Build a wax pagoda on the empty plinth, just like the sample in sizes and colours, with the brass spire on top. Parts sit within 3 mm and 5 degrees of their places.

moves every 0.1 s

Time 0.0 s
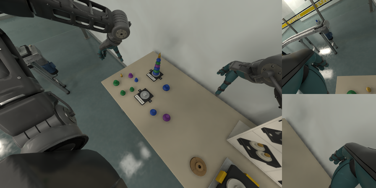C562 R586586309499600501545499589096t515488623i521606624m504606625r487607622e589563199 L458598364504600502594497466096t515512623i521394624m504394625r487393622e408514314

hold
B500497500
B500489500
B500477500
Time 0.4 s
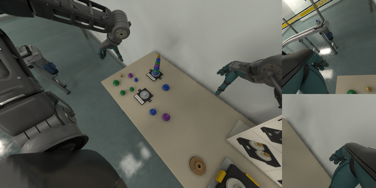C562 R585586309499600501545499589096t515488623i521606624m504606625r487607622e589563200 L458598365504600502594497466096t515512623i521394624m504394625r487393622e407514315

B500465500
B500454501
B500446501
B500439501
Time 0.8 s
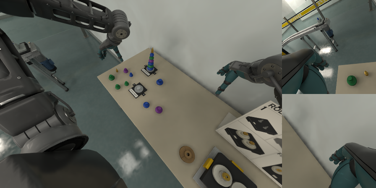C562 R586586309499600501545499589096t515488623i521606624m504606625r487607622e587563202 L458598364504600502594497466096t515512623i521394624m504394625r487393622e406514316

B499435501
B499432501
B500431500
B500433500
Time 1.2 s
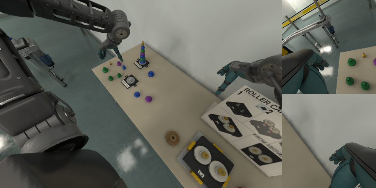C562 R586586309499600501545499589096t515488623i521606624m504606625r487607622e587563202 L458598364504600502594497466096t515512623i521394624m504394625r487393622e405514317

B499437501
B500443501
B500450501
B499459500
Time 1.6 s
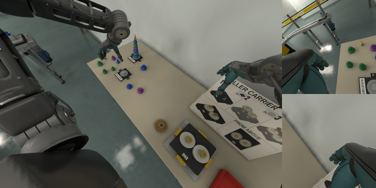C562 R586586309499600501545499589096t515488623i521606624m504606625r487607622e588563201 L458598364504600502594497466096t515512623i521394624m504394625r487393622e406514316

B499470500
B500481500
hold
hold
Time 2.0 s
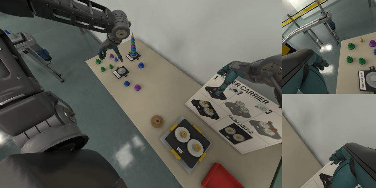C562 R586586309499600501545499589096t515488623i521606624m504606625r487607622e589563199 L458598364504600502594497466096t515512623i521394624m504394625r487393622e408514314

hold
hold
hold
hold
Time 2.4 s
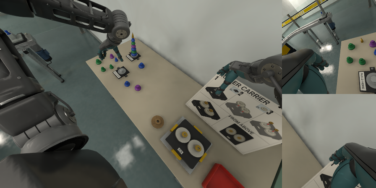C562 R586586309499600501545499589096t515488623i521606624m504606625r487607622e589563199 L458598364504600502594497466096t515512623i521394624m504394625r487393622e408514314

hold
hold
Lm500502500
Li498500500m500519499r500511501
Li496500500m500544485r500542494
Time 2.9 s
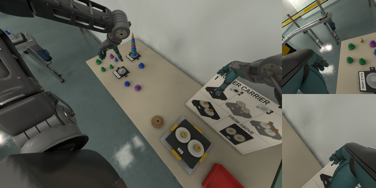C562 R586586309499600501545499589096t515488623i521606624m504606625r487607622e589563199 L458598364504600502594497466096t515512623i521394624m504400625r487396622e408514314

Li495500500m502554462r502563467
Lm502540457r503550448
Li498500500m502517470r502522457
Lr501502478
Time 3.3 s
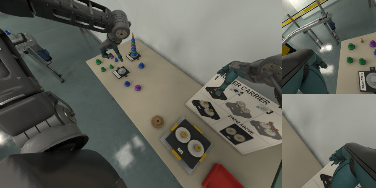C562 R586586309499600501545499589096t515488623i521606624m504606625r487607622e589563199 L458598364504600502594497466072t515512623i516396624m506455585r490460580e408514314

Lm500501494r500500492
Lm500500495r500500496
Lr500500498
L502503503501501499500
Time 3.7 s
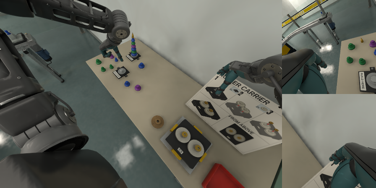C562 R586586309499600501545499589096t515488623i521606624m504606625r487607622e589563199 L458598364504600502594497466072t515512623i515394624m506457575r490460566e408514314

L504507506502503499500e497507506
L506511510503505498500e494514510
L509515513504507496500e492519513
L512519517505509495500e491523515
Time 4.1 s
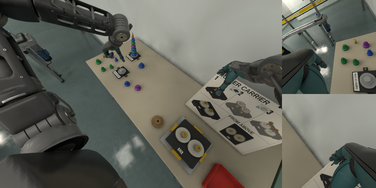C562 R586586309499600501545499589096t515488623i521606624m504606625r487607622e589563199 L461602368507600506592496460072t515512623i515394624m506457574r490460566e406519318

L516523519506511494500e490528517
L518525521508511492500e488534517
L520526521509512490500e486540517
L522526521510512489500e485543515
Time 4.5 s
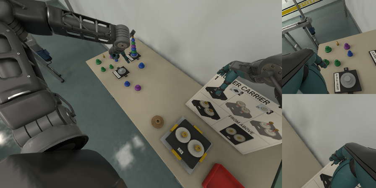C562 R586586309499600501545499589096t515488623i521606624m504606625r487607622e589562199 L468611376517598512585492448072t515512623i515394624m506457574r490460566e401533325

L523525521511512488500e485547513
L522524520512511488500e484551510
L521522519513510487500e483553506
L518519518514508486500e482553501
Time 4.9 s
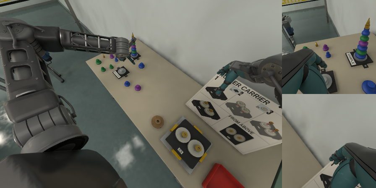C562 R586586309499600501545499589096t515488623i521606624m504606625r487607622e589562199 L479621386538589524572487431072t515512623i515394624m506457574r490460566e395553329

L514516516514507487500e482554497
L510513514514506488500e484555494
L506511513514504489500e484550489
L502509511514503490500e486546486
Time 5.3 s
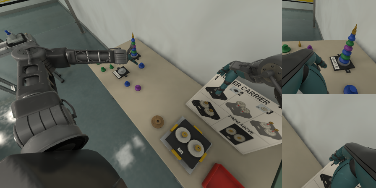C562 R586586309499600501545499589096t515488623i521606624m504606625r487607622e589563199 L484626393555575536563490423072t515512623i515394624m506457574r490460566e389574327

L497507510513502492500e488543484
L494506508511501493500e489537483
L493504506510500494500e491532483
L492503504509500496500e493527484
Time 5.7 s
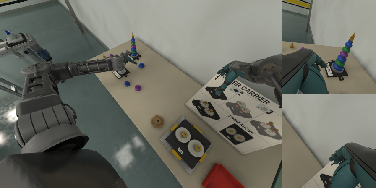C562 R586586309499600501545499589096t515488623i521606624m504606625r487607622e589563199 L482628397563563546561496421072t515512623i515394624m506457574r490460566e384589320

L493503503507499497500e494520487
L494502502505499498500e497514491
L497501501
hold
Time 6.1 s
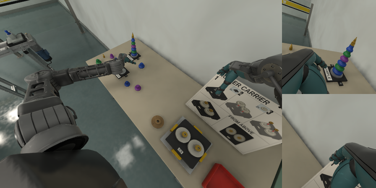C562 R586586309499600501545499589096t515488623i521606624m504606625r487607622e589563199 L480629398565557551562500421072t515512623i515394624m506457574r490460566e382595316

L500500500
hold
hold
L503506502t500491502i500508502e504509499
L507514505t500488502i500511502e509518499
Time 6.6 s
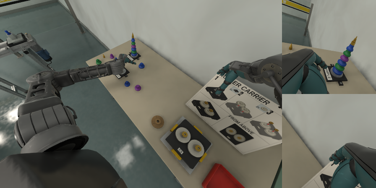C562 R586586309499600501545499589096t515488623i521606624m504606625r487607622e589563199 L480630398565557551562500422069t515510624i515397624m506457574r490460566e383597316

L514523510t500487501i500513501
L519529513t500490500i500511500
L520533514501500500500t500497500i500502500
L518535512t500496500i500504500m500500499r500500499
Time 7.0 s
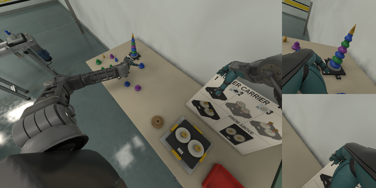C562 R586586309499600501545499589096t515488623i521606624m504606625r487607622e589563199 L488643404564557551562500422048t515497625i515410626m506457574r490460566e391607317

L513529508m500500501r500500501e519522499
L509520506t500498499m500500501r500500501
L504510504t500502500i500499500
Lt500497500i500505500m500500499r500500499
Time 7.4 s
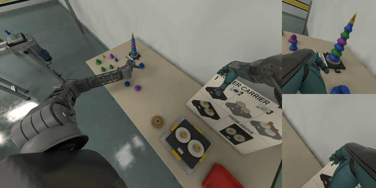C562 R586586309499600501545499589096t515488623i521606624m504606625r487607622e589563199 L491650407564557551562500422045t515495625i515413626m506457575r490460567e398614317

Lt499500500i500499500m500500499r500500499
Lt500495500i500503500
Lt500499500i500498500
Lm500500501
L503504503t500497500i500504500
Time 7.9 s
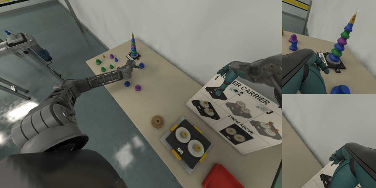C562 R586586309499600501545499589096t515488623i521606624m504606625r487607622e589563199 L491650407564557551562500422041t515492625i515414626m506457574r490460566e398614317

L510510509i500503500
L515513513i500503500
L516513513t500497500i500504500
L514512511t500497500
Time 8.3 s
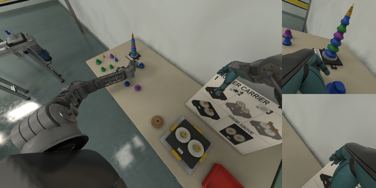C562 R586586309499600501545499589096t515488623i521606624m504606625r487607622e589563199 L497655412564557551562500422035t515488625i515420626m506457575r490460566e405619317

L512511510t500497500i500505500
L510509508500501500500t500497500i500505500
L508507506t500496500i500506500
L505504504t500496500i499506500e506500503
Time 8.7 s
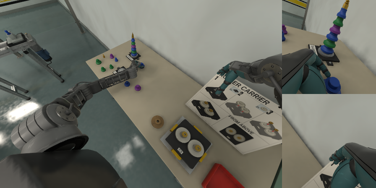C562 R586586309499600501545499589096t515488623i521606624m504606625r487607622e589563199 L501659415565557551562500421027t515484625i516426626m506457575r490460566e412622317

L502502501t500496500i499506500
Lt500495500i500507500
Lt500495500i500507500
Lt500499499i500503499
Lt500495499i501507498m500500499
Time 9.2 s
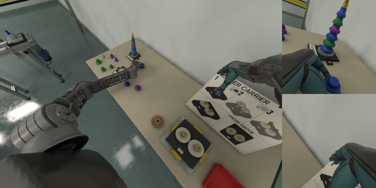C562 R586586309499600501545499589096t515488623i521606624m504606625r487607622e589563199 L501659415565557551562500421022t515481625i515431626m506457575r490460566e412622318

Lt500490498i501510497m500500497r500500497
L499496500t501486498i502512497
L498488500m500500497r500500497
L489482497500499500500m500500497r500500497
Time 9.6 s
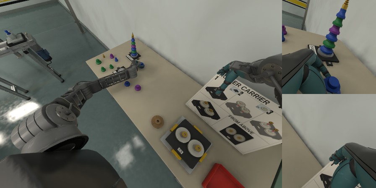C562 R586586309499600501545499589096t515488623i521606624m504606625r487607622e589563199 L501657415565557551562500421020t515480624i516433625m506457572r490460563e411621318

L475482491500498500500i501512497m500500497
L461487485500498500500m500500497r500500497e459478495
L451491481500498500500e452470493
L449493480500497500500m500500497r500499497
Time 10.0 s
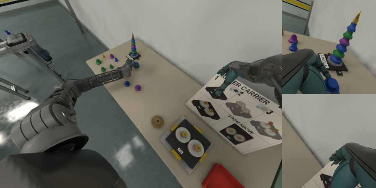C562 R586586309499600501545499589096t515488623i521606624m504606625r487607622e589563199 L486651409563556553564500423020t515480624i515433625m506456568r490460559e396613317

L452495479e458480480
L454495479500498500500m500500497r500499498e465499466
L453497480500497500500e468505459
L456498482500497500500
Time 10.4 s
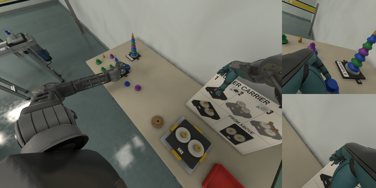C562 R586586309499600501545499589096t515488623i521606624m504606625r487607622e589562199 L469649402562557554566500425020t515480624i515433625m506456565r490459557e380609305

L467502487500498500500m500499498r500499499
L480503493
L492503497
L498501499
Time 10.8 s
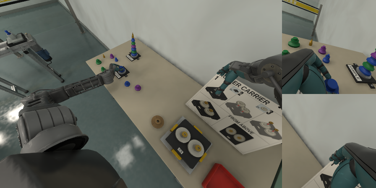C562 R586586309499600501545499589096t515488623i521606624m504606625r487607622e589563199 L457650397561557556568500426021t515480624i515433625m506455563r490458556e374609296

hold
hold
L500498501
L500496501
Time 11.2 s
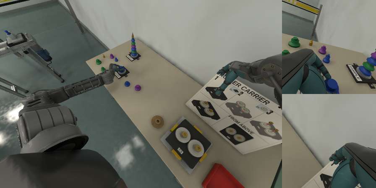C562 R586586309499600501545499589096t515488623i521606624m504606625r487607622e589563199 L457650397561557556568500426021t515480624i515433625m506455563r490458556e374609296

L499499501
L499503500
L500506500e501499503
L501506500
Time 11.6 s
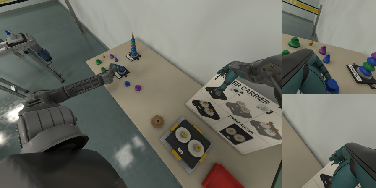C562 R586586309499600501545499589096t515488623i521606624m504606625r487607622e589563199 L456650397561557556568500426021t515480624i515433625m506455563r490458556e374609296

L500506500
L500506499
hold
L500501500
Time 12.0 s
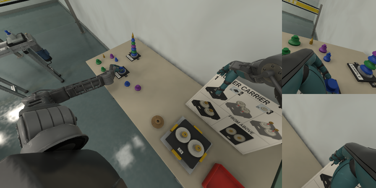C562 R586586309499600501545499589096t515488623i521606624m504606625r487607622e589563199 L457652397561556556568500426021t515480625i515432625m506455563r490458556e375609296

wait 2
L500500500t501494499i501506499
L500499500t499500500i500501500
Lt500502500i500498500
Lt500504500i500496500
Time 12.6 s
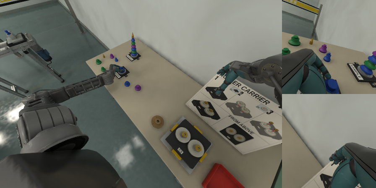C562 R586586309499600501545499589096t515488623i521606624m504606625r487607622e589563199 L456652397561557556568500426024t515482625i515431626m506455563r490458556e375609296

Lt500506500i500491500m500501503r500501502
Lt500504500m500501506r500501505
Lt500499500i500496500m500500507r500501506
L497499498t500505500i500492500m500500506r500501506
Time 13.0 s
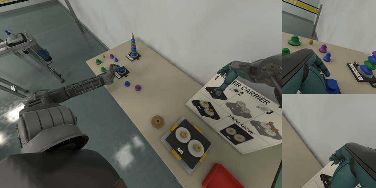C562 R586586309499600501545499589096t515488623i521606624m504606625r487607622e589563199 L456652397561557556568500426031t515485625i515423626m506456569r490459561e375609296

L491497493m500500505r500501505
L482495492499499500500m500500504e493506478
L469495495500496500500r500500502
L459495501500494500500e493508470
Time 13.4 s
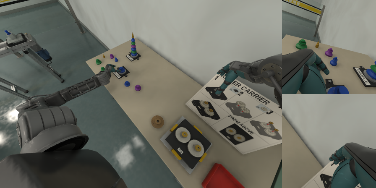C562 R586586309499600501545499589096t515488623i521606624m504606625r487607622e589563199 L449650395559557557569500428039t515490625i515416626m506456574r490460565e372611289

L453496506500492500500e495509472
L450496511500491500500e497506479
L450498513501490500500e497501487
L451498515501489500500e497498493
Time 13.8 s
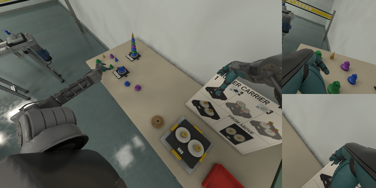C562 R586586309499600501545499589096t515488623i521606624m504606625r487607622e589563199 L429649400552557564577500437040t515491625i515416626m506456574r490460566e370613280

L451499517500489500500e499500497
L452499518500489500500e500500500
L453500518501490500500e500499503
L454501519501490500500e500498505
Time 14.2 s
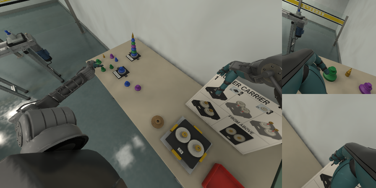C562 R586586309499600501545499589096t515488623i521606624m504606625r487607622e589563199 L408648407542556571586500449040t515491625i515416626m506456574r490460566e369612279

L456502518500491501500e501498507
L464502516500493501500e501498507
L475503513500496500500
L485503509
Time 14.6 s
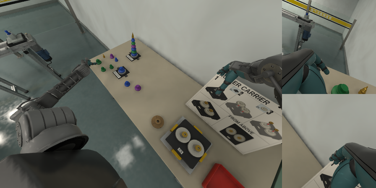C562 R586586309499600501545499589096t515488623i521606624m504606625r487607622e589563199 L392650415535556575591500458040t515491625i515416626m506456574r490460566e370611283

L493501504500499500500
hold
hold
hold
L505509511t500496500i500504500
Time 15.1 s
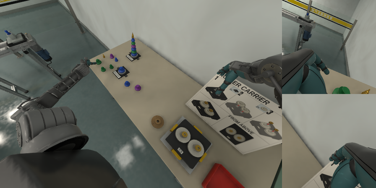C562 R586586309499600501545499589096t515488623i521606624m504606625r487607622e589563199 L391650416534556575591500458040t515491625i515416626m506456574r490460566e370611283

L510517522
L512518526t500496500i500504500e516507527
L510515522t500497500i500505500e514504523
L506512516t500497500i500505500e511503518
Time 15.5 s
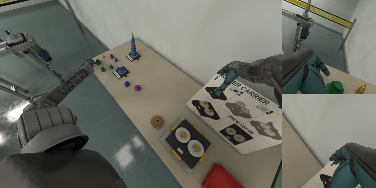C562 R586586309499600501545499589096t515488623i521606624m504606625r487607622e589563199 L395656425535556575591500458033t515486625i515421626m506456574r490460566e376614292

L505509511t500497500i500505500e508502512
L503504506t500496500i500506500
Lt500496500i500506500
Lt500495500i500506500
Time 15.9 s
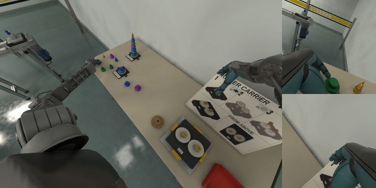C562 R586586309499600501545499589096t515488623i521606624m504606625r487607622e589563199 L397659428534556575591500459026t515483625i515427626m506456574r490460566e378614296

Lt500495500i500507500
L500500500t500495500i500507500
Lt500495500i500507500
Lt501496499i501505498
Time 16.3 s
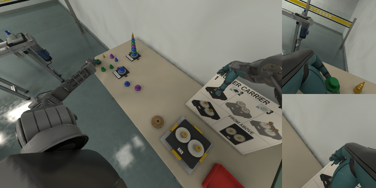C562 R586586309499600501545499589096t515488623i521606624m504606625r487607622e589563199 L397659428534556575591500459019t515479625i515433626m506456574r490460566e378614296

Lt501491498i501509497m500500498r500500498
L500499500t501487497i502512496m500500497r500500497
L501492500m500500497r500500497
L505485498t501487497i502512497m500500497r500500497
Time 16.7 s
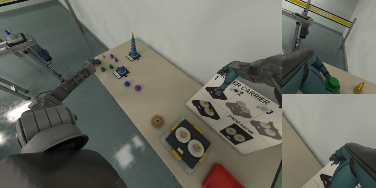C562 R586586309499600501545499589096t515488623i521606624m504606625r487607622e589563199 L397657428534556575591500459018t515478624i515434625m506456571r490460563e378614296

L516481493500502500500m500500497r500500497
L528480488500505500500m500500497r500500497e492494494
L538482483500507500500e492495493
L544485481500508500500m500500497r500499497e494497493
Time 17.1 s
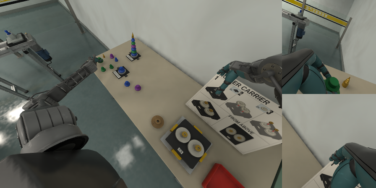C562 R586586309499600501545499589096t515488623i521606624m504606625r487607622e589563199 L405650424538556574589500455018t515478624i516434626m507456568r490460560e375612293

L547488479500509500500e496498494
L548489478500511500500e497498495
L547490478500511499500m500500497r500499498e497498496
L547491477500511499500e498498498
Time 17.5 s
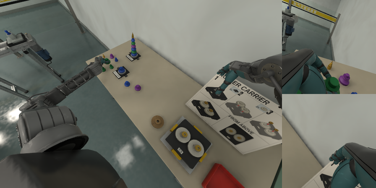C562 R586586309499600501545499589096t515488623i521606624m504606625r487607622e589563199 L427645413548556567581500441018t515478624i516434626m507456565r490458557e373612291

L547492477500511500500e499499500
L546493476500510500500e500499501
L544494477500509500500e502500504
L540496478500508500500e503501504
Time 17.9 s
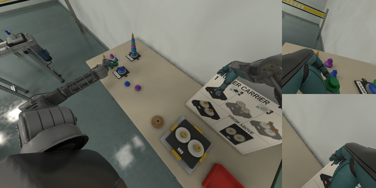C562 R586586309499600501545500589096t515488623i521606624m504606625r487607622e589563199 L446642403557556560572500431018t515478624i516434626m507456563r490458556e373611292

L531500483500506500500e504503504
L521502489e503503503
L511502495
L504501498500501499500
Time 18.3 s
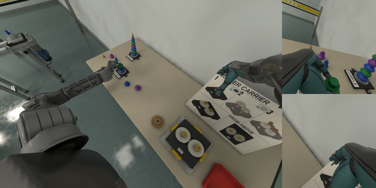C562 R586586309499600501545500589096t515488623i521606624m504606625r487607622e589563199 L456642397560556557569500427018t515478624i516434626m507456563r490458556e375613293

L500500500
L499500500
hold
hold
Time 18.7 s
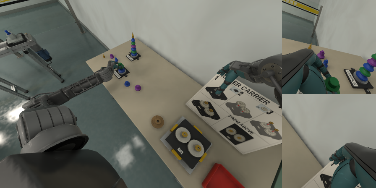C562 R586586309499600501545499589096t515488623i521606624m504606625r487607622e589563199 L456642397561556556568500427018t515478624i516434626m507456563r490458556e375613293

L500503500
L500505500
L500506500
L500506500
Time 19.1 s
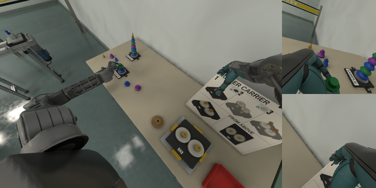C562 R586586309499600501545499589096t515488623i521606624m504606625r487607622e589563199 L456644397561556556568500427018t515478624i516434626m507456563r490458556e375613292

L500506500
L500506500
L500505500
L500505500
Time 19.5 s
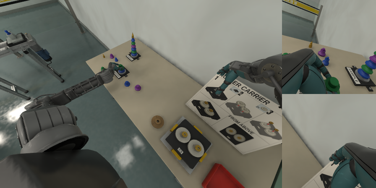C562 R586586309499600501545499589096t515488623i521606624m504606625r487607622e589563199 L456646397561556556568500427018t515478624i516434626m507456563r490458556e376615292

hold
hold
L500501500
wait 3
L500500500t500494499i500506498
L500499500t499500500i500501500e498496503
Lt500502500i500498500e498496503
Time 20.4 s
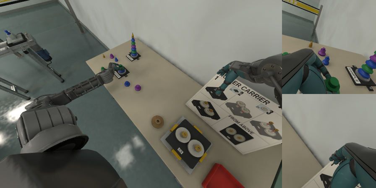C562 R586586309499600501545499589096t515488623i521606624m504606625r487607622e589563199 L456647397561556556568500427019t515479624i515433625m507456563r490458556e376614292

Lt500504500i500496500
Lt500506500i500491500m500500503r500501502
Lt500504500m500500506r500501505
Lt500499500i500496500m500501507r500501505
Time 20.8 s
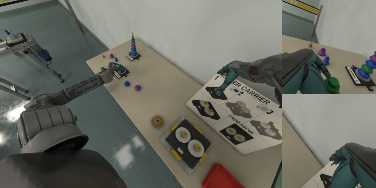C562 R586586309499600501545499589096t515488623i521606624m504606625r487607622e589562199 L456647397561556556568500427028t515484624i515425626m507456566r490459558e375614292

L497499497t500506500i500492500m500500506r500501506
L491497490t500506500m500500505r500501505
L488497478499504501500r500501504
L490498464499509502500r500500502
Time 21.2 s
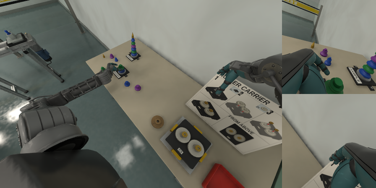C562 R586586309499600501545499589096t515488623i521606624m504606625r487607622e589562199 L453646393562556555567500425037t515489624i515418626m507457573r490460565e372613287

L495500455498514503500r500500501e482492458
L502502450498517503500e487497453
L509503451498518503500m500500501e493501454
L512503453498517502500e497501459
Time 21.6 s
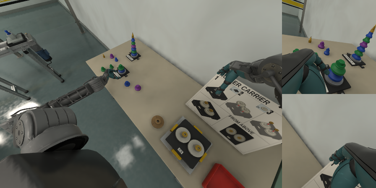C562 R586586309499600501545500589096t515488623i521606624m504606625r487607622e589563199 L454647372569561539548501412038t515490624i515417626m507457574r490460566e367611269

L513503461498514502500e500503467
L511505471499510501500e503505476
L509504484500506500500e503505486
L504502494e502503495
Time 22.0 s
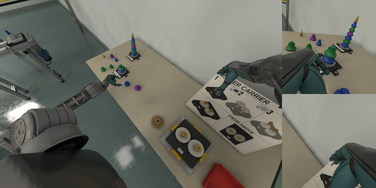C562 R586586309499600501545500589096t515488623i521606624m504606625r487607622e589563199 L458649359573563527535500406038t515490624i515417626m507457574r490460566e367613258

L501501499
hold
L500500500
L506505503t500495500i500504500
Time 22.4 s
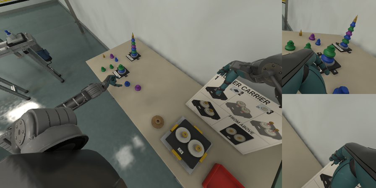C562 R586586309499600501545499589096t515488623i521606624m504606625r487607622e589562199 L458649359573562527534500406038t515490624i515417626m507457574r490460566e367613258

L516514507
L523520509t500495500i500504500
L523519508t500496500i500505500
L518516506t500496500i500505500
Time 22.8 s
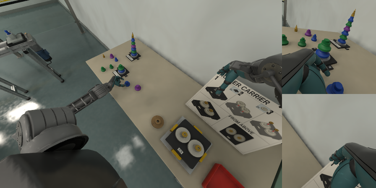C562 R586586309499600501545499589096t515488623i521606624m504606625r487607622e589562199 L465654362573562527534500406031t515485624i515422626m507457574r490460566e374622262

L513512505499500501500t500496500i500506500e510510510
L508507503t500496500i500506500e505504508
Lt500496500i500506500e502501504
Lt500496500i500506500
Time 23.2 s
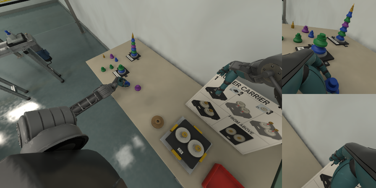C562 R586586309499600501545499589096t515488623i521606624m504606625r487607622e589563199 L470659363573563526534500406022t515480624i515429626m507457574r490460566e377625265

Lt500496500i500506500
L500500500t500496500i500507500
Lt500499500i500502499
Lt500496499i500505498m500500499
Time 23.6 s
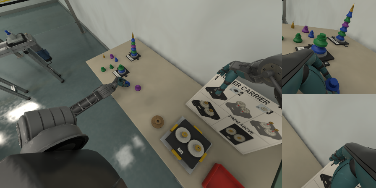C562 R586586309499600501545499589096t515488623i521606624m504606625r487607622e589563199 L470659363573563526534500406017t515477625i515435626m507456574r490460566e377625265

Lt500491498i501509497m500500497r500499498
Lt501487497i502512497r500500497
L500496501m500500497r500500497
L500488501m500500497r500500497
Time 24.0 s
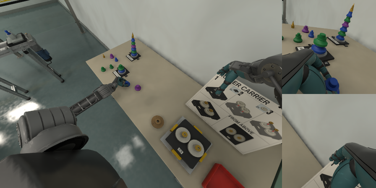C562 R586586309499600501545499589096t515488623i521606624m504606625r487607622e589563199 L470658363573563526534500406015t515476624i516435625m507456571r490460563e377625265

L498478506501498500500i501512497m500500497r500500497
L495469515501494500500m500500497r500500497e499498513
L493465525500490500500e503501520
L490465533500487500500m500500497r500499497e509505525
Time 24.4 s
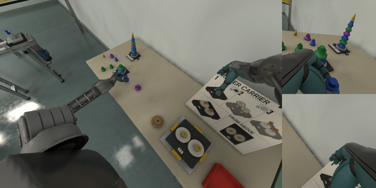C562 R586586309499600501545499589096t515488623i521606624m504606625r487607622e589563199 L468647369571563532541500409015t515476624i515436626m507456568r490460559e376624270

L486468538500485500500e513507527
L484474540500485500500m500500497r500499498e515507529
L482480541500486500500e515505528
L481486541500487500500m500499498r500499499e513503526
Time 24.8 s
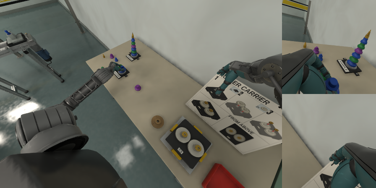C562 R586586309499600501545499589096t515488623i521606624m504606625r487607622e589563199 L461636386563563546559500419015t515476624i515436626m507456565r490458557e382627281

L483494534500490501500e510501521
L488502523500493501500e507501513
L493505512
L497503505501498500500
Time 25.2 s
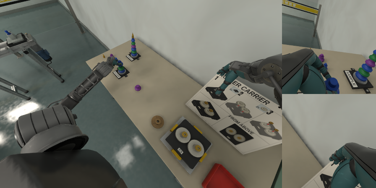C562 R586586309499600501545499589096t515488623i521606624m504606625r487607622e589563199 L456635396557563552567500426016t515476624i515436626m507455563r490458556e385627287

L499501501
hold
hold
L500502500
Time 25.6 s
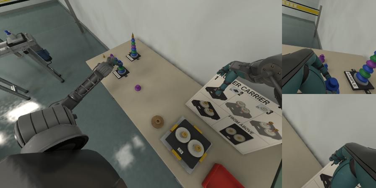C562 R586586309499600501545499589096t515488623i521606624m504606625r487607622e589563199 L456635397557563553568500427016t515476624i515436626m507455563r490458556e386627287

L501505500
L501506500
L500505500
L500505500
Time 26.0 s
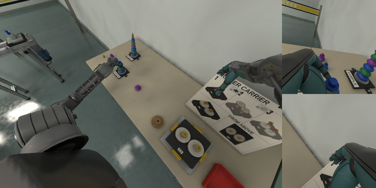C562 R586586309499600501545499589096t515488623i521606624m504606625r487607622e589563199 L456637397557563553568500427016t515476624i515436626m507455563r490458556e386628287

L500506500
L500507500
L500506500
hold
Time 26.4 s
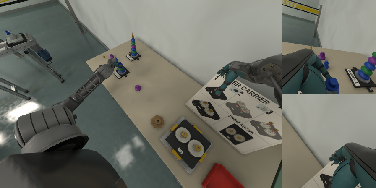C562 R586586309499600501545499589096t515488623i521606624m504606625r487607622e589563199 L456640397557563553568500427016t515476624i515436626m507455563r490458556e387629286

hold
Lt500491498i502509497m500500499r500499500
L500500499t500497499i501503499m500500499r500499500
Lt500501500i500499500m500500501r500501500
L500499500t500503500i499497500m500500501r500501500
Lt500505500i499495500
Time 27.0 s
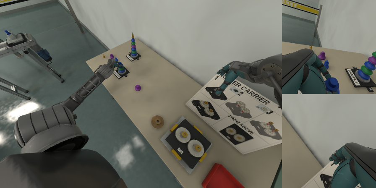C562 R586586309499600501545499589096t515488623i521606624m504606625r487607622e589563199 L456640397557563553568500427019t515478624i515433626m507455564r490458556e386629286

Lt500506500i500491500m500499503r500501504
Lt500502500i500494500m500501507r500502506
L499500499t500501500i500495500m499502508r500502506
L495496496t500505500i500492500m499501506r500501505
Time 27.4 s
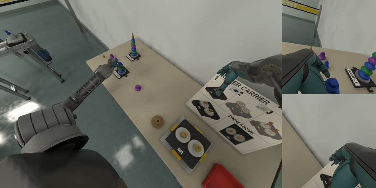C562 R586586309499600501545499589096t515488623i521606624m504606625r487607622e589563199 L456639397557563553568500427026t515482624i515425626m506457571r490460562e386629285

L490492493i500493500m500500504r500500504e491495494
L484488493m500500502e488493492
L478486497500499499500e489493491
L472490511501498498500e492494495
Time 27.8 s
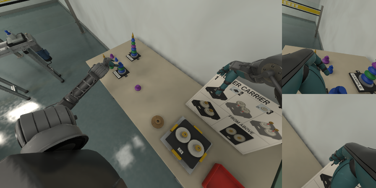C562 R586586309499600501545499589096t515488623i521606624m504606625r487607622e589563199 L448635395557562554569500427034t515487624i515419626m506457574r490460566e382627282

L468496525502497498500e495494503
L467501535502496499500e499495510
L467506539502496499500e502496514
L469511540503495498500e505498516
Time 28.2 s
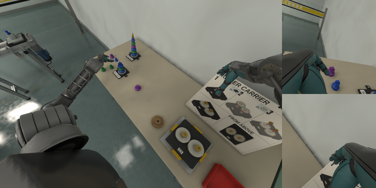C562 R586586309499600501545499589096t515488623i521606624m504606625r487607622e589563199 L435636410555559558572500431034t515487624i515419626m506457574r490460566e381624285

L471516539503495498500e507500517
L473519538502495498500e510500518
L474521538502496498500e512500520
L476521536502496498500e513499520
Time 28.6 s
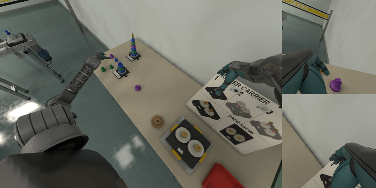C562 R586586309499600501545499589096t515488623i521606624m504606625r487607622e589563199 L425642425554556563576500435034t515487624i515419626m506457574r490460566e385624293

L479521532502497499500e513499520
L485517525502497500500e512499517
L491514517501498500500e510500513
L496509509
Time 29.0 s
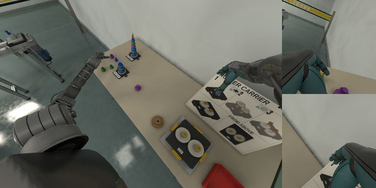C562 R586586309499600501545499589096t515488623i521606624m504606625r487607622e589563199 L418650436552554566578500438034t515487624i515419626m506457574r490460566e390623300

hold
hold
hold
L508508510t500494500i500505500
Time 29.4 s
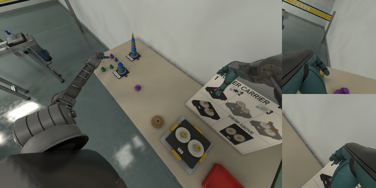C562 R586586309499600501545499589096t515488623i521606624m504606625r487607622e589563199 L418650437552554566579500438034t515487624i515419626m506457574r490460566e390623301

L516515519
L519517523t500494500i500505500
L516515519t500496500i500506500
L511512513t500497500i500506500
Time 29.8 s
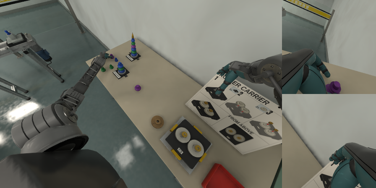C562 R586586309499600501545499589096t515488623i521606624m504606625r487607622e589563199 L424657445552554566579500438024t515480624i515426626m506457574r490460566e400625308

L507509509t500497500i500506500
L504504506t500497500i500506500
Lt500497500i500506500
L500500500t500496500i500506500
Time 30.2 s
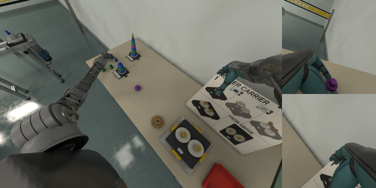C562 R586586309499600501545499589096t515488623i521606624m504606625r487607622e589563199 L426659448552554566579500438017t515477624i515433626m506457574r490460566e404625311

Li500506500
Lt500496500i501506500
Lt500499500i501504499
L500499500t500494499i501507498m500500499r500500499
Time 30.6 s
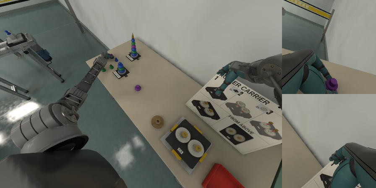C562 R586586309499600501545499589096t515488623i521606624m504606625r487607622e589563199 L426659447552554566579500438014t515476625i516437626m506457574r490460566e404625311

L500492499t500489497i501511496m500500497r500500497
L502484497t501487497e489496498
L508476489500501500500t501487497i502512497m500500497r500500497
L515472479500502500500i502512497m500500497r500500497
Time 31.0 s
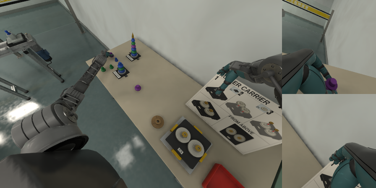C562 R586586309499600501545499589096t515488623i521606624m504606625r487607622e589563199 L428651444552554566578500438013t515475624i516437626m506456570r490460562e400624310

L521471470500503500500m500500497
L524473465500504500500m500500497r500500497
L525475463500504499500e484504478
L525475462500504499500m500500497r500499497e485503479
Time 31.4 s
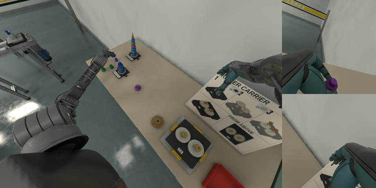C562 R586586309499600501545499589096t515488623i521606624m504606625r487607622e589563199 L438640429556554563575500434013t515475624i516438626m506456567r490460559e393626301

L525476461500505500500e487503480
L525478460500505500500m500500497e490504480
L525479459500505500500t502487497m500499498r500499499e491504481
L524481459500504500500e493504482
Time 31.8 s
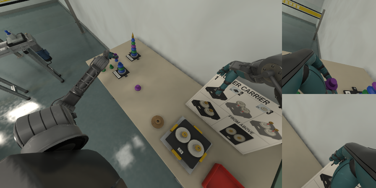C562 R586586309499600501545500589096t515488623i521606624m504606625r487607622e589562199 L448631412559554560571501429013t515475624i516437626m506456564r490458557e389628292

L523484460500504499500e495504482
L521489463500503499500m500499499r500499499e497504483
L515497473
L509504483500502500500
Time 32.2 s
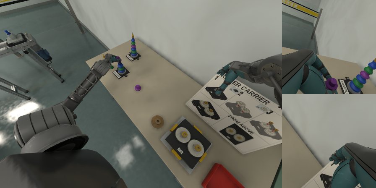C562 R586586309499600501545500589096t515488623i521606624m504606625r487607622e589563199 L455628398561554558569500427014t516475624i516437626m507455563r490457556e387630285

L505504492
L502502497
hold
hold
hold
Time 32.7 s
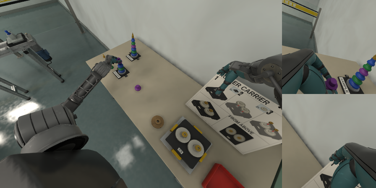C562 R586586309499600501545499589096t515488623i521606624m504606625r487607622e589563199 L456628397562554557568500426014t516475624i516437626m507455563r490457556e387630283

L500502501
L500505502
L500506501
L500505500
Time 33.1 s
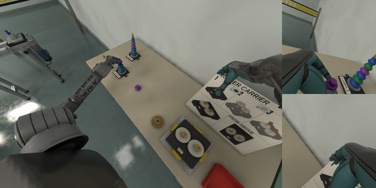C562 R586586309499600501545499589096t515488623i521606624m504606625r487607622e589563199 L456630397562554557568500426014t516475624i516437626m507455563r490457556e388631283

L500505500
L500506500
L500506500
L500506500
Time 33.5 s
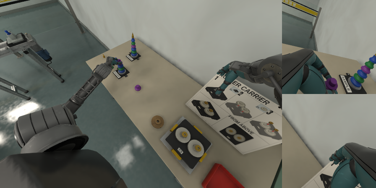C562 R586586309499600501545499589096t515488623i521606624m504606625r487607622e589563199 L456633397562554557568500426014t516475624i516437626m507455563r490457556e388632282

hold
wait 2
L500500500t501494499i501506498
L500499500t499500500i500501500
Lt500502500i500498500
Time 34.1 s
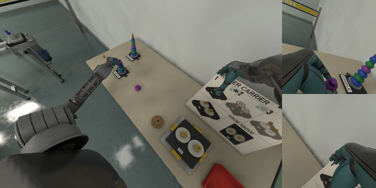C562 R586586309499600501545499589096t515488623i521606624m504606625r487607622e589563199 L456633397562554557568500426015t516476624i516436626m507455563r490457556e388632282

Lt500504500i500496500
Lt500506500i500490500m500500502r500501502
Lt500504500i500492500m500502507r500501505
Lt499499500i499496500m500502507r500501506
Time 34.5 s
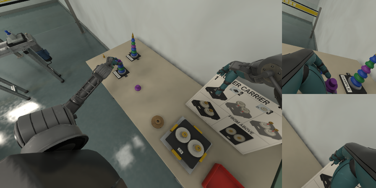C562 R586586309499600501545499589096t515488623i521606624m504606625r487607622e589563199 L456633398562554557568500426024t516481624i516428626m507455565r490458558e388632282

L497499497t500505500i500492499m500501507r500501506
L491498493m500500505r500501505e492496493
L482500488499496500500i500494500r500501504e491498486
L473503485499491501500t500502500m500500502
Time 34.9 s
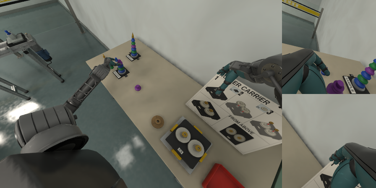C562 R586586309499600501545499589096t515488623i521606624m504606625r487607622e589562199 L451632394560554559570500429032t515485624i515420625m507457573r490460565e386631279

L469508487498486501500
L469513493498484501500
L471516500498483501500e513510490
L473518505499482502500e514510497
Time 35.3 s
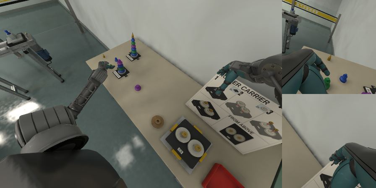C562 R586586309499600501545499589096t515488623i521606624m504606625r487607622e589563199 L437638393544557570585499447032t515486624i515420626m506457574r490460566e389635271

L475521509499483502500
L476523511498483501500
L480521511498486501500
L487517510499490501500
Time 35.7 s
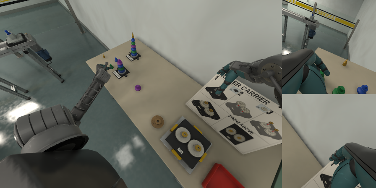C562 R586586309499600501545499589096t515488623i521606624m504606625r487607622e589563199 L427647397527559576594500466032t515486624i515420626m506457574r490460566e396639273

L492512507500494501500
hold
hold
hold
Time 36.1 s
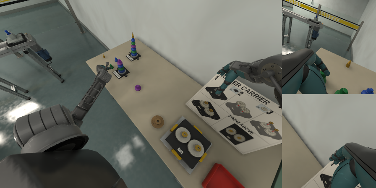C562 R586586309499600501545499589096t515488623i521606624m504606625r487607622e589563199 L426649399524559577595500470032t515486624i515420626m506457574r490460566e398640274

L504509511t500494500i500505500e502499510
L508518522e507500519
L509519526i500506500
L507516522t500496500i500506500
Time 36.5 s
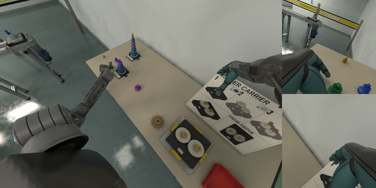C562 R586586309499600501545499589096t515488623i521606624m504606625r487607622e589563199 L429656407524559577595500470024t515480624i515426626m507457574r490460566e401640280

L504512516t500496500i500506500
L503509511t500496500i500507500
L502504506t500496500i500507500
Lt499496500i500507500
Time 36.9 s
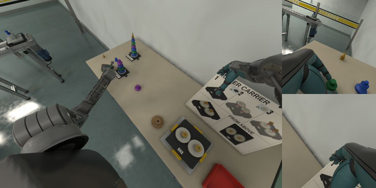C562 R586586309499600501545499589096t515488623i521606624m504606625r487607622e589563199 L430659411524559577595500470015t516476625i515434626m507457574r490460566e404641284

Lt499495500i500507500
Lt500495500i501507500
Lt500498500i500504499
L500501500t500494498i501507497m500500499r500500499
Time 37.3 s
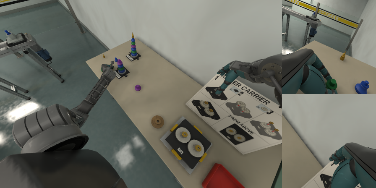C562 R586586309499600501545499589096t515488623i521606624m504606625r487607622e589563199 L430658411524559577595500470012t515474625i515438627m507457574r490460566e404641284

Lt501489497i502511496m500500497r500500497
Lt501487496i502512496
L500499500m500500497r500500497
L501491500m500500497r500500497
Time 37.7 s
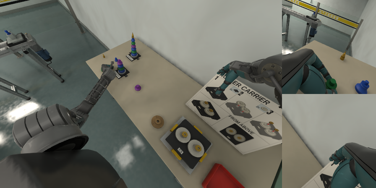C562 R586586309499600501545499589096t515488623i521606624m504606625r487607622e589563199 L430658411524559577595500470010t515473624i516439625m507456571r490460562e404641284

L502480499500502500500m500500497e494496503
L506467497500506500500m500500497r500500497e487492503
L510458494500510500500e482490502
L516452491500515500500m500500497r500499497e479488502
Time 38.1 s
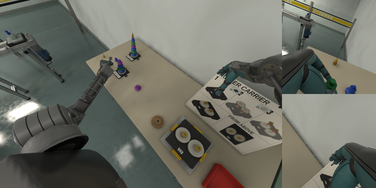C562 R586586309499600501545499589096t515488623i521606624m504606625r487607622e589563199 L433647409530559575593500463010t515473624i516439625m507456567r490460559e400638285

L520451490500518500500e477486503
L523452489500519500500m500500497r500499498e478484505
L526455487499519499500e481484507
L532463485499518499500e487488508
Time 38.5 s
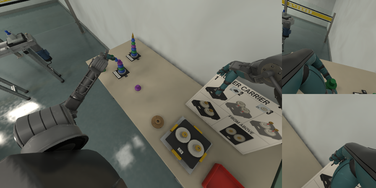C562 R586586309499600501545499589096t515488623i521606624m504606625r487607622e589563199 L445625403551559563578500437010t515473624i516439625m507456564r490458557e391632287

L535474484500516500500m500499498r500499499e493492508
L529489486500511500500e497496504
L520500490500507500500e499499500
L510504495e500501498
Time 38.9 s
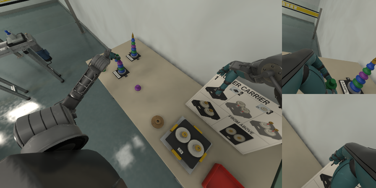C562 R586586309499600501545499589096t515488623i521606624m504606625r487607622e589563199 L456621397559559555568500427011t515473624i516439625m507455562r490457556e389630289

L503503499e500501499
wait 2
L500500500
hold
L500501500
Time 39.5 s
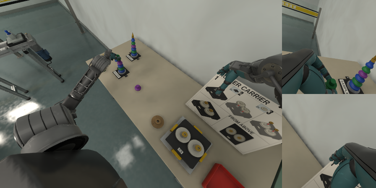C562 R586586309499600501545499589096t515488623i521606624m504606625r487607622e589563199 L456621397559559555568500427011t515473624i516439625m507455562r490457556e390630289

L500503500
L501505500
L501506500
L500506500
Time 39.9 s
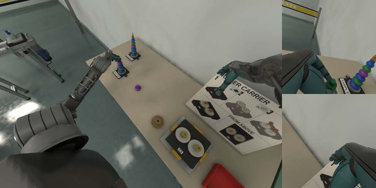C562 R586586309499600501545499589096t515488623i521606624m504606625r487607622e589563199 L456623397559559555568500427011t515473624i516439625m507455562r490457556e390631288

L500506500
L500506500
L500506500
L500504500
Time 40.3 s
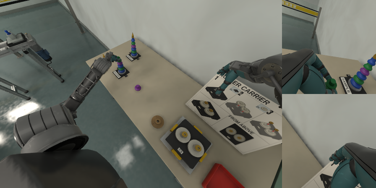C562 R586586309499600501545499589096t515488623i521606624m504606625r487607622e589563199 L456626397559559555568500427011t515473624i516439625m507455562r490457556e390631287

L500502500
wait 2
L500500500t501494499i501506499
L500499500t499500500i500501500
Lt500502500i500498500
Lt500504500i500496500
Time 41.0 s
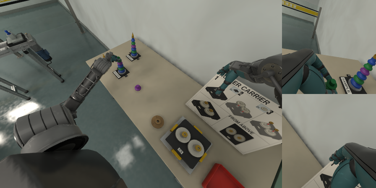C562 R586586309499600501545499589096t515488623i521606624m504606625r487607622e589563199 L456626397559559555568500427013t515475624i515438626m507455562r490457556e390631287

Lt500505500i499492500m500500502r500501502
Lm500501507r500501505
Lt500499500m500502508r500502507
L496499497t500506500i500491499m499501507r500502506
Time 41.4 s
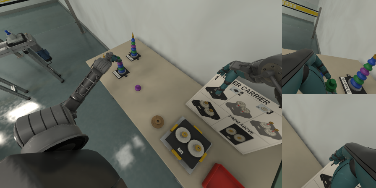C562 R586586309499600501545499589096t515488623i521606624m504606625r487607622e589563199 L456626397559559555568500427020t515479624i515430626m507457568r490459561e390631287

L489497492m499500505r500501505e492498489
L477499493500499499500m500500502e488496483
L465504500i500498500m500500502e486496481
L459512512501498499500e490497485
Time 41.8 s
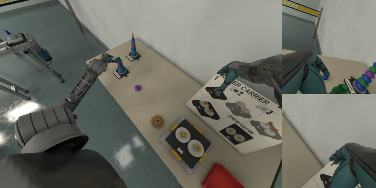C562 R586586309499600501545499589096t515488623i521606624m504606625r487607622e589563199 L448626396559559555569500427030t515484624i515422625m506457573r490460565e386630281

L460520524501497499500e495498494
L467527534501496499500e502500506
L475532540501495499500e509502515
L483534541502496500500e514504520
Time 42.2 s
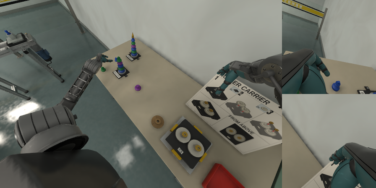C562 R586586309499600501545499589096t515488623i521606624m504606625r487607622e589563199 L433636409557557559572499431030t515484624i515422625m506457574r490460565e386630282

L489534540502496500500e517504523
L493530534
L497523525500498500500
L499514515500499500500
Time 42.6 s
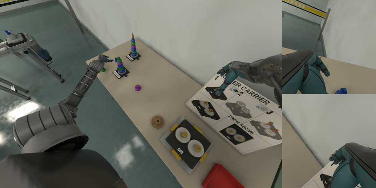C562 R586586309499600501545499589096t515488623i521606624m504606625r487607622e589563199 L430648423555556562575500433030t515484624i515422625m506457574r490460565e392631291

L500506506
L500502501
hold
hold
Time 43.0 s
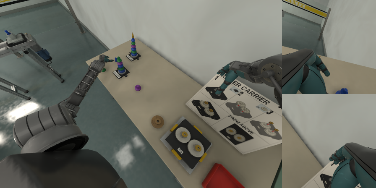C562 R586586309499600501545499589096t515488623i521606624m504606625r487607622e589563199 L430650425555556562575500434030t515484624i515422625m506457574r490460565e393631292

L508508509t500494500i500505500
L516516518
L520517521i500505500
L517515518t500496500i500504500
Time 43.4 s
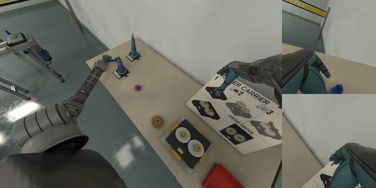C562 R586586309499600501545499589096t515488623i521606624m504606625r487607622e589563199 L435655431555556562575500434022t515479624i515426625m506457574r490460565e400633297

L511512513t500496500i500504500
L507509509t500496500i500504500e509499509
L505504505t500496500i500504500
Lt500496500i500504500
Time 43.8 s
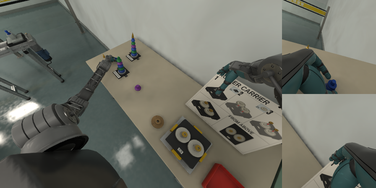C562 R586586309499600501545499589096t515488623i521606624m504606625r487607622e589563199 L438658435555556562575500434017t515475624i515430625m506457574r490460565e405633301

Lt500496500i500504500
L499501499t500496500i500505500
Lt500496500i500505500
L500500500t500496500i500505500
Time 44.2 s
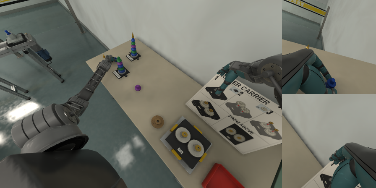C562 R586586309499600501545499589096t515488623i521606624m504606625r487607622e589563199 L438659435555556562575500434009t515471624i515435625m506457574r490460565e405633301

Lt499500500i500501500
Lt500496499i501504499
L500499500t500492497i501509497m500500498r500499498
L500491499t501488496i501511496m500500497r500500497
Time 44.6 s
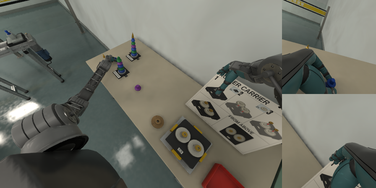C562 R586586309499600501545499589096t515488623i521606624m504606625r487607622e589563199 L439658435555556562575500434007t515469624i515438625m506457573r490459564e405633301

L501481497m500500497r500500497
L505468491i502510497m500500497r500500497
L508459484500501500500m500500497r500500497e484495493
L511454477500503500500m500500497r500500497e481494492
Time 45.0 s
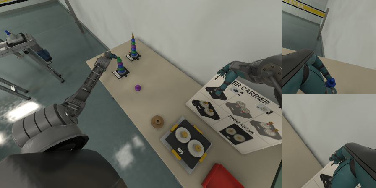C562 R586586309499600501545499589096t515488623i521606624m504606625r487607622e589563199 L441644430555556562574500433006t515468624i516438625m506457569r490460560e401632299

L513453473500503500500e482495491
L515453471500503500500i501511497m500500497r500499497e486496492
L516454469500504500500e488496493
L517457467500504499500m500500497e490497493
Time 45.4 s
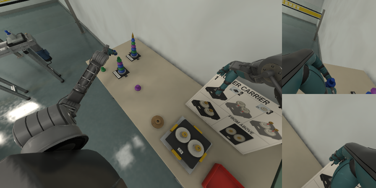C562 R586586309499600501545499589096t515488623i521606624m504606625r487607622e589563199 L446627419558556560572500430006t515468624i516438625m506457566r490459557e394630296

L517461464500503499500t502490498m500499497r500499499e492498493
L519468461500503500500e494500491
L519477461500503500500e496503490
L515491468t501489497m500499499r500499499e498505489
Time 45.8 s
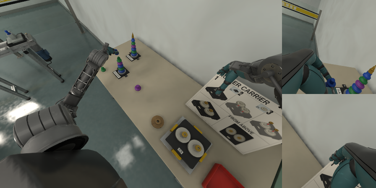C562 R586586309499600501545499589096t515488623i521606624m504606625r487607622e589562199 L454613401561555557568500427007t516469624i515438625m506456563r490458556e392630292

L510501478e499505489
L505504489500501500500e501503492
L502502497e500501497
hold
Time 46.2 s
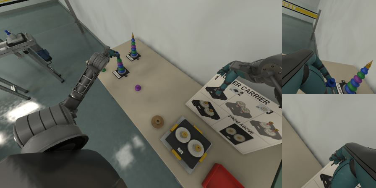C562 R586586309499600501545499589096t515488623i521606624m504606625r487607622e589562199 L456614397561555557568500427007t516469624i515438625m506455562r490457556e392631289

hold
hold
hold
L500503500
L500505500
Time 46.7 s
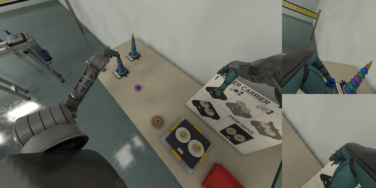C562 R586586309499600501545499589096t515488623i521606624m504606625r487607622e589563199 L456614397561555557568500427007t516469624i515438625m506455562r490457556e392631289

L501506500499500500500
L501506500
L500506501
L499506500
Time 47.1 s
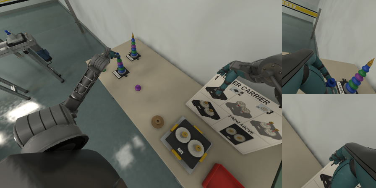C562 R586586309499600501545499589096t515488623i521606624m504606625r487607622e589563199 L456617397561556556568500427007t516469624i515438625m506455562r490457556e392632288

L500506500
L500505500
L500503500
hold
hold
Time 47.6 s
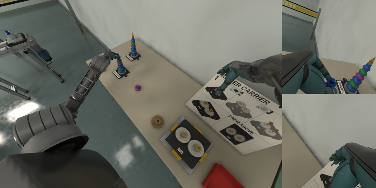C562 R586586309499600501545499589096t515488623i521606624m504606625r487607622e589563199 L456619397561556556568500427007t516469624i515438625m506455562r490457556e392633287

L500500500t500495499i501505499
L500499500t499500500i500501500
Lt500502500i500498500
Lt500504500i500496500
Lt500506500i500494500m500500502r500501502
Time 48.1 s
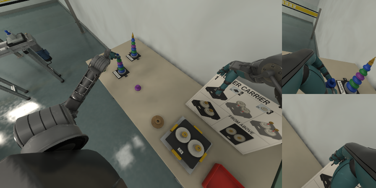C562 R586586309499600501545499589096t515488623i521606624m504606625r487607622e589563199 L456619397561556556568500427011t516471624i516436625m506455562r490457556e392633287

Lm500503504r500502506
Lm500502507r500502508
Lt499500500m500502508r500502506
L496499497t500507500i500493500m500500506r500501504
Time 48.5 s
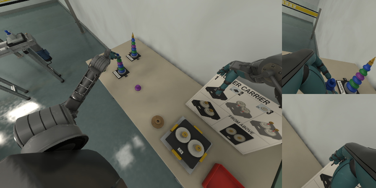C562 R586586309499600501545499589096t515488623i521606624m504606625r487607622e589563199 L456619397561556556568500427017t515476625i515431626m506457568r490459563e392633287

L490498492m500499504
L480500491500499500500m500499502r500500502e490498484
L469506496500497501500m500499502e488497481
L461512505499496501500e490497483
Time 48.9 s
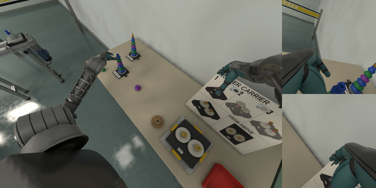C562 R586586309499600501545499589096t515488623i521606624m504606625r487607622e589563199 L449619394560556557569500428027t515482625i515424626m506457574r490460566e389632281

L458517515499495501500e493498489
L459520522499493501500e497499497
L461522526498492501500e500499504
L463522529498492501500e502499509
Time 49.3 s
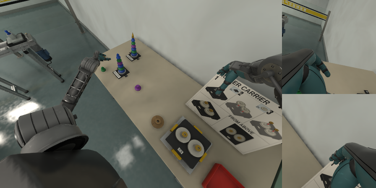C562 R586586309499600501545499589096t515488623i521606624m504606625r487607622e589563199 L431627403554558561575499434028t515483625i515424626m506456574r490460566e387631279

L465522531499492502500e503498513
L465523532499492502500
L466523532498492501500
L468523533498492501500e507497521
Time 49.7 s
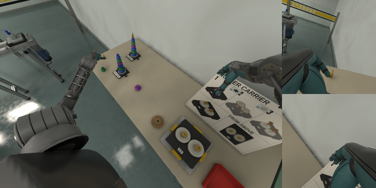C562 R586586309499600501545499589096t515488623i521606624m504606625r487607622e589563199 L417637416546560565582499443028t515483625i515424626m506456574r490460566e389631286

L469523533499492502500e507495524
L470523533499493502500e508494524
L472523531499494501500e510494524
L479520525499496501500e509494521
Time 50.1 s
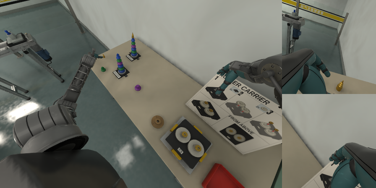C562 R586586309499600501545499589096t515488623i521606624m504606625r487607622e589563199 L404646431539562568587500451028t515483625i515424626m506456574r490460566e392628296

L487517518500497501500e508496516
L494510510500498501500
L498505504
hold
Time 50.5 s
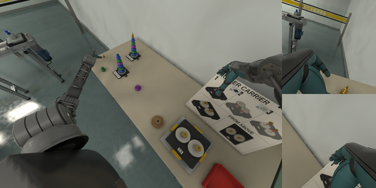C562 R586586309499600501545499589096t515488623i521606624m504606625r487607622e589563199 L400651436536563569588500453028t515483625i515424626m506456574r490460566e394627300

hold
L501501501t500498500i500501500
L506509510t500494500i500505500
L511517519
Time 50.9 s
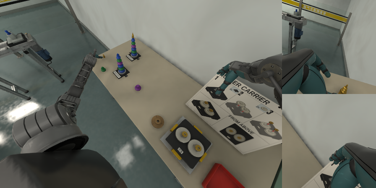C562 R586586309499600501545500589096t515488623i521606624m504606625r487607622e589563199 L401653437536563569589500454025t515481625i515426626m506456574r490460566e396627302

L512519522t500495500i500505500
L510517520t500495500i500505500
L507514514i500505500
L506509510t500495500i500505500
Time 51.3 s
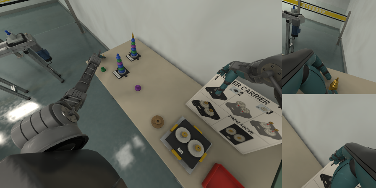C562 R586586309499600501545499589096t515488623i521606624m504606625r487607622e589563199 L405660445536563569589500454015t515474625i516432626m507456574r490460566e404626310

L503505505t500495500i500505500
L501501502t500495500i500506500
Lt499495500i500506500
Lt499495500i500506500
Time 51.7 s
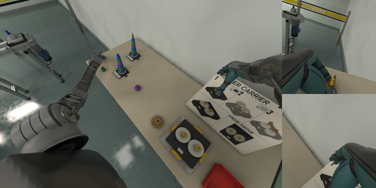C562 R586586309499600501545499589096t515488623i521606624m504606625r487607622e589563199 L406661447536563569589500454007t515469625i515438626m507456574r490460566e405625311

Lt500498499i500503499
Lt501494498i501507498m500500498r500500499
Lt501489496i502511496m500500497r500500497
Lt501488496i502511496m500500497
L500496500t501487496i502512496m500500497r500500497
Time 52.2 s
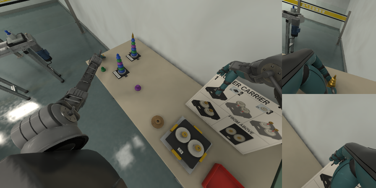C562 R586586309499600501545499589096t515488623i521606624m504606625r487607622e589563199 L406661447536563569589500454005t515468624i516440625m507456572r490460564e405625311

L501489499m500500497r500500497
L505479495500501500500m500500497r500500497
L512471488500502500500m500500497r500500497e484501488
L519467480500504500500
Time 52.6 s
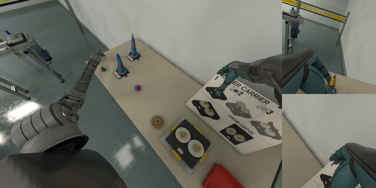C562 R586586309499600501545499589096t515488623i521606624m504606625r487607622e589563199 L407655445536563569588500453005t515468624i516440625m507456569r490460560e402626308

L524466475500505500500m500500497r500499497
L528467473500506499500
L529467472500506499500m500500497
L529468471500507500500m500500497r500499499e488502486
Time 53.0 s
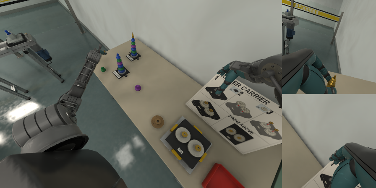C562 R586586309499600501545499589096t515488623i521606624m504606625r487607622e589563199 L418641434541563566585500447005t515468624i516440625m507456566r490459557e396628301

L529468471500507500500e488499488
L530469471499507500500e491499490
L531469472499507499500t502488497m500499499r499499499e494500492
L531470472500507499500e494500494
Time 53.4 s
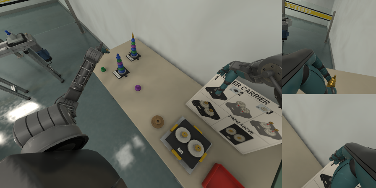C562 R586586309499600501545499589096t515488623i521606624m504606625r487607622e589563199 L432627420548563561579500438005t515468624i516440625m507455563r490458556e392628296

L531470471500507500500e495499496
L531471470500507500500e497498498
L532471470500507500500e498498501
L532474471500506500500e499498503
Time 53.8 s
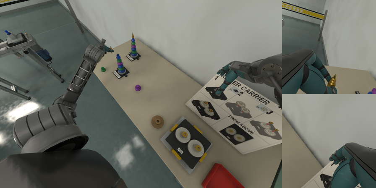C562 R586586309499600501545499589096t515488623i521606624m504606625r487607622e589563199 L445615407553563556572500431005t516468624i516440625m507455562r489457556e391628295

L530479472500505500500e501499504
L525487477500504500500e502500502
L517498485499503499500e502502499
L509503492
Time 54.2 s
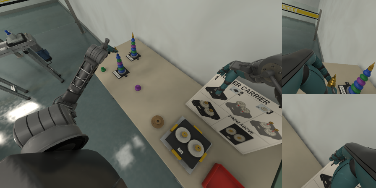C562 R586586309499600501545499589096t515488623i521606624m504606625r487607622e589563199 L455609397557563553568500427005t516468624i516440625m507455562r489457556e391627296

hold
hold
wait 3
L500500501
hold
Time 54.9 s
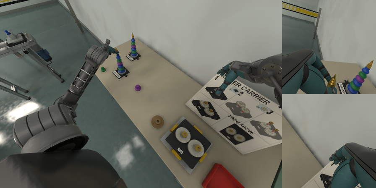C562 R586586309499600501545499589096t515488623i521606624m504606625r487607622e589563199 L456610397557563553568499427005t516468624i516440625m507455562r489457556e392628296

Lt500488496
L500500500
hold
hold
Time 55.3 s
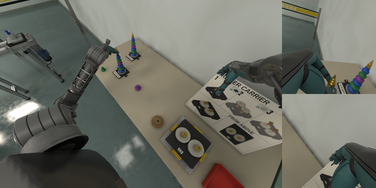C562 R586586309499600501545499589096t515488623i521606624m504606625r487607622e589563199 L456610397557563553568499427005t516468624i516440625m507455562r489457556e392628296

L500502500501500501500
L500505499501500502500
L500506499
L500506499500500501500
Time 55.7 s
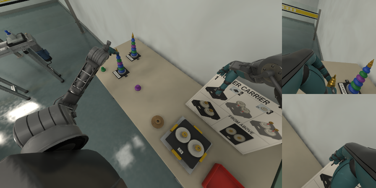C562 R586586309499600501545499589096t515488623i521606624m504606625r487607622e589563199 L456611397556563553568501427005t516468624i516440625m507455562r489457556e391628295

L500506500
L500506500
L500506500
L500506500
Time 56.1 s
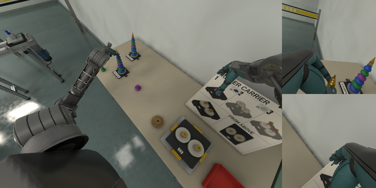C562 R586586309499600501545499589096t515488623i521606624m504606625r487607622e589563199 L456614397556564553568502427005t516468624i516440625m507455562r489457556e391629294

hold
hold
hold
Lt500494498i501506498
L500499500t500499500i500501500
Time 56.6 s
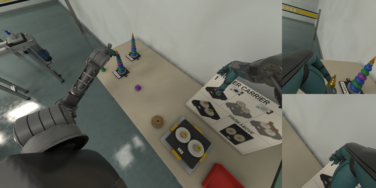C562 R586586309499600501545499589096t515488623i521606624m504606625r487607622e589563199 L456615397556564553568502427006t516468624i516440625m507455562r489457556e391629293

Lt500502500i500498500
Lt500504500i499496500
Lt500506500i500493500m500500502r500501502
Lm500503504r500501505
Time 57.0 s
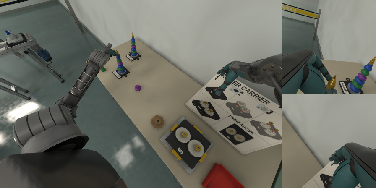C562 R586586309499600501545499589096t515488623i521606624m504606625r487607622e589563199 L456614397556564553568502427012t515472624i515436626m507455563r489458556e392629293

Lt500502500i500497500m500501505r500501506
L498499498t500509500i500491500m499502508r501501506
L495497495t500516500i500483500m499500506r501501505
L489495491m500500502e493499491
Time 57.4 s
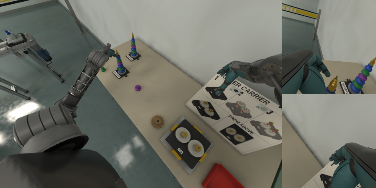C562 R586586309499600501545499589096t515488623i521606624m504606625r487607622e589563199 L454614395556564553568502427032t515485625i515420626m506457572r490459564e391629292

L483492487m500499503r500500502e490499486
L475489484r500500501e489500481
L467486482e489501476
L461485484e489501475
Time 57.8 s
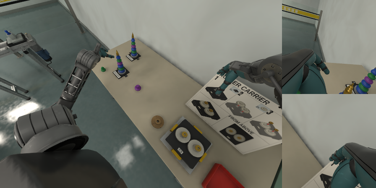C562 R586586309499600501545499589096t515488623i521606624m504606625r487607622e589563199 L443609389556564553568502427040t515491624i515416626m506456574r490460566e387629285

L460484487e490500478
L463486491e492499483
L469489495e494498487
L479493497
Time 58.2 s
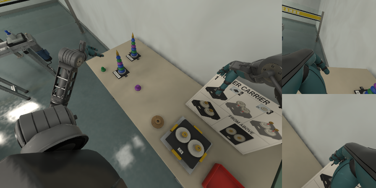C562 R586586309499600501545499589096t515488623i521606624m504606625r487607622e589563199 L429604385556564553568502427040t515491624i515415626m506456574r490460566e383629277

hold
hold
hold
hold
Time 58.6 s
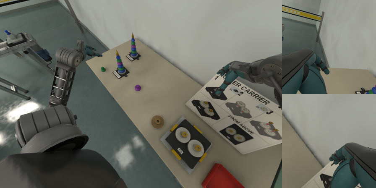C562 R586586309499600501545499589096t515488623i521606624m504606625r487607622e589563199 L428603385556564553568502427040t515491624i515415626m506456574r490460566e383629276

hold
hold
hold
hold
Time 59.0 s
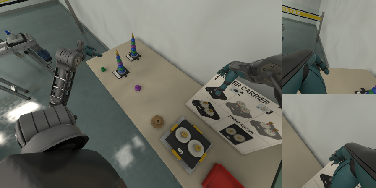C562 R586586309499600501545499589096t515488623i521606624m504606625r487607622e589563199 L428603385556564553568502427040t515491624i515415626m506456574r490460566e383629276

hold
hold
hold
hold
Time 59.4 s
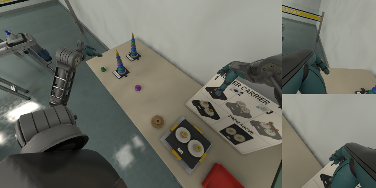C562 R586586309499600501545499589096t515488623i521606624m504606625r487607622e589563199 L428603385556564553568502427040t515491624i515415626m506456574r490460566e383629276

done
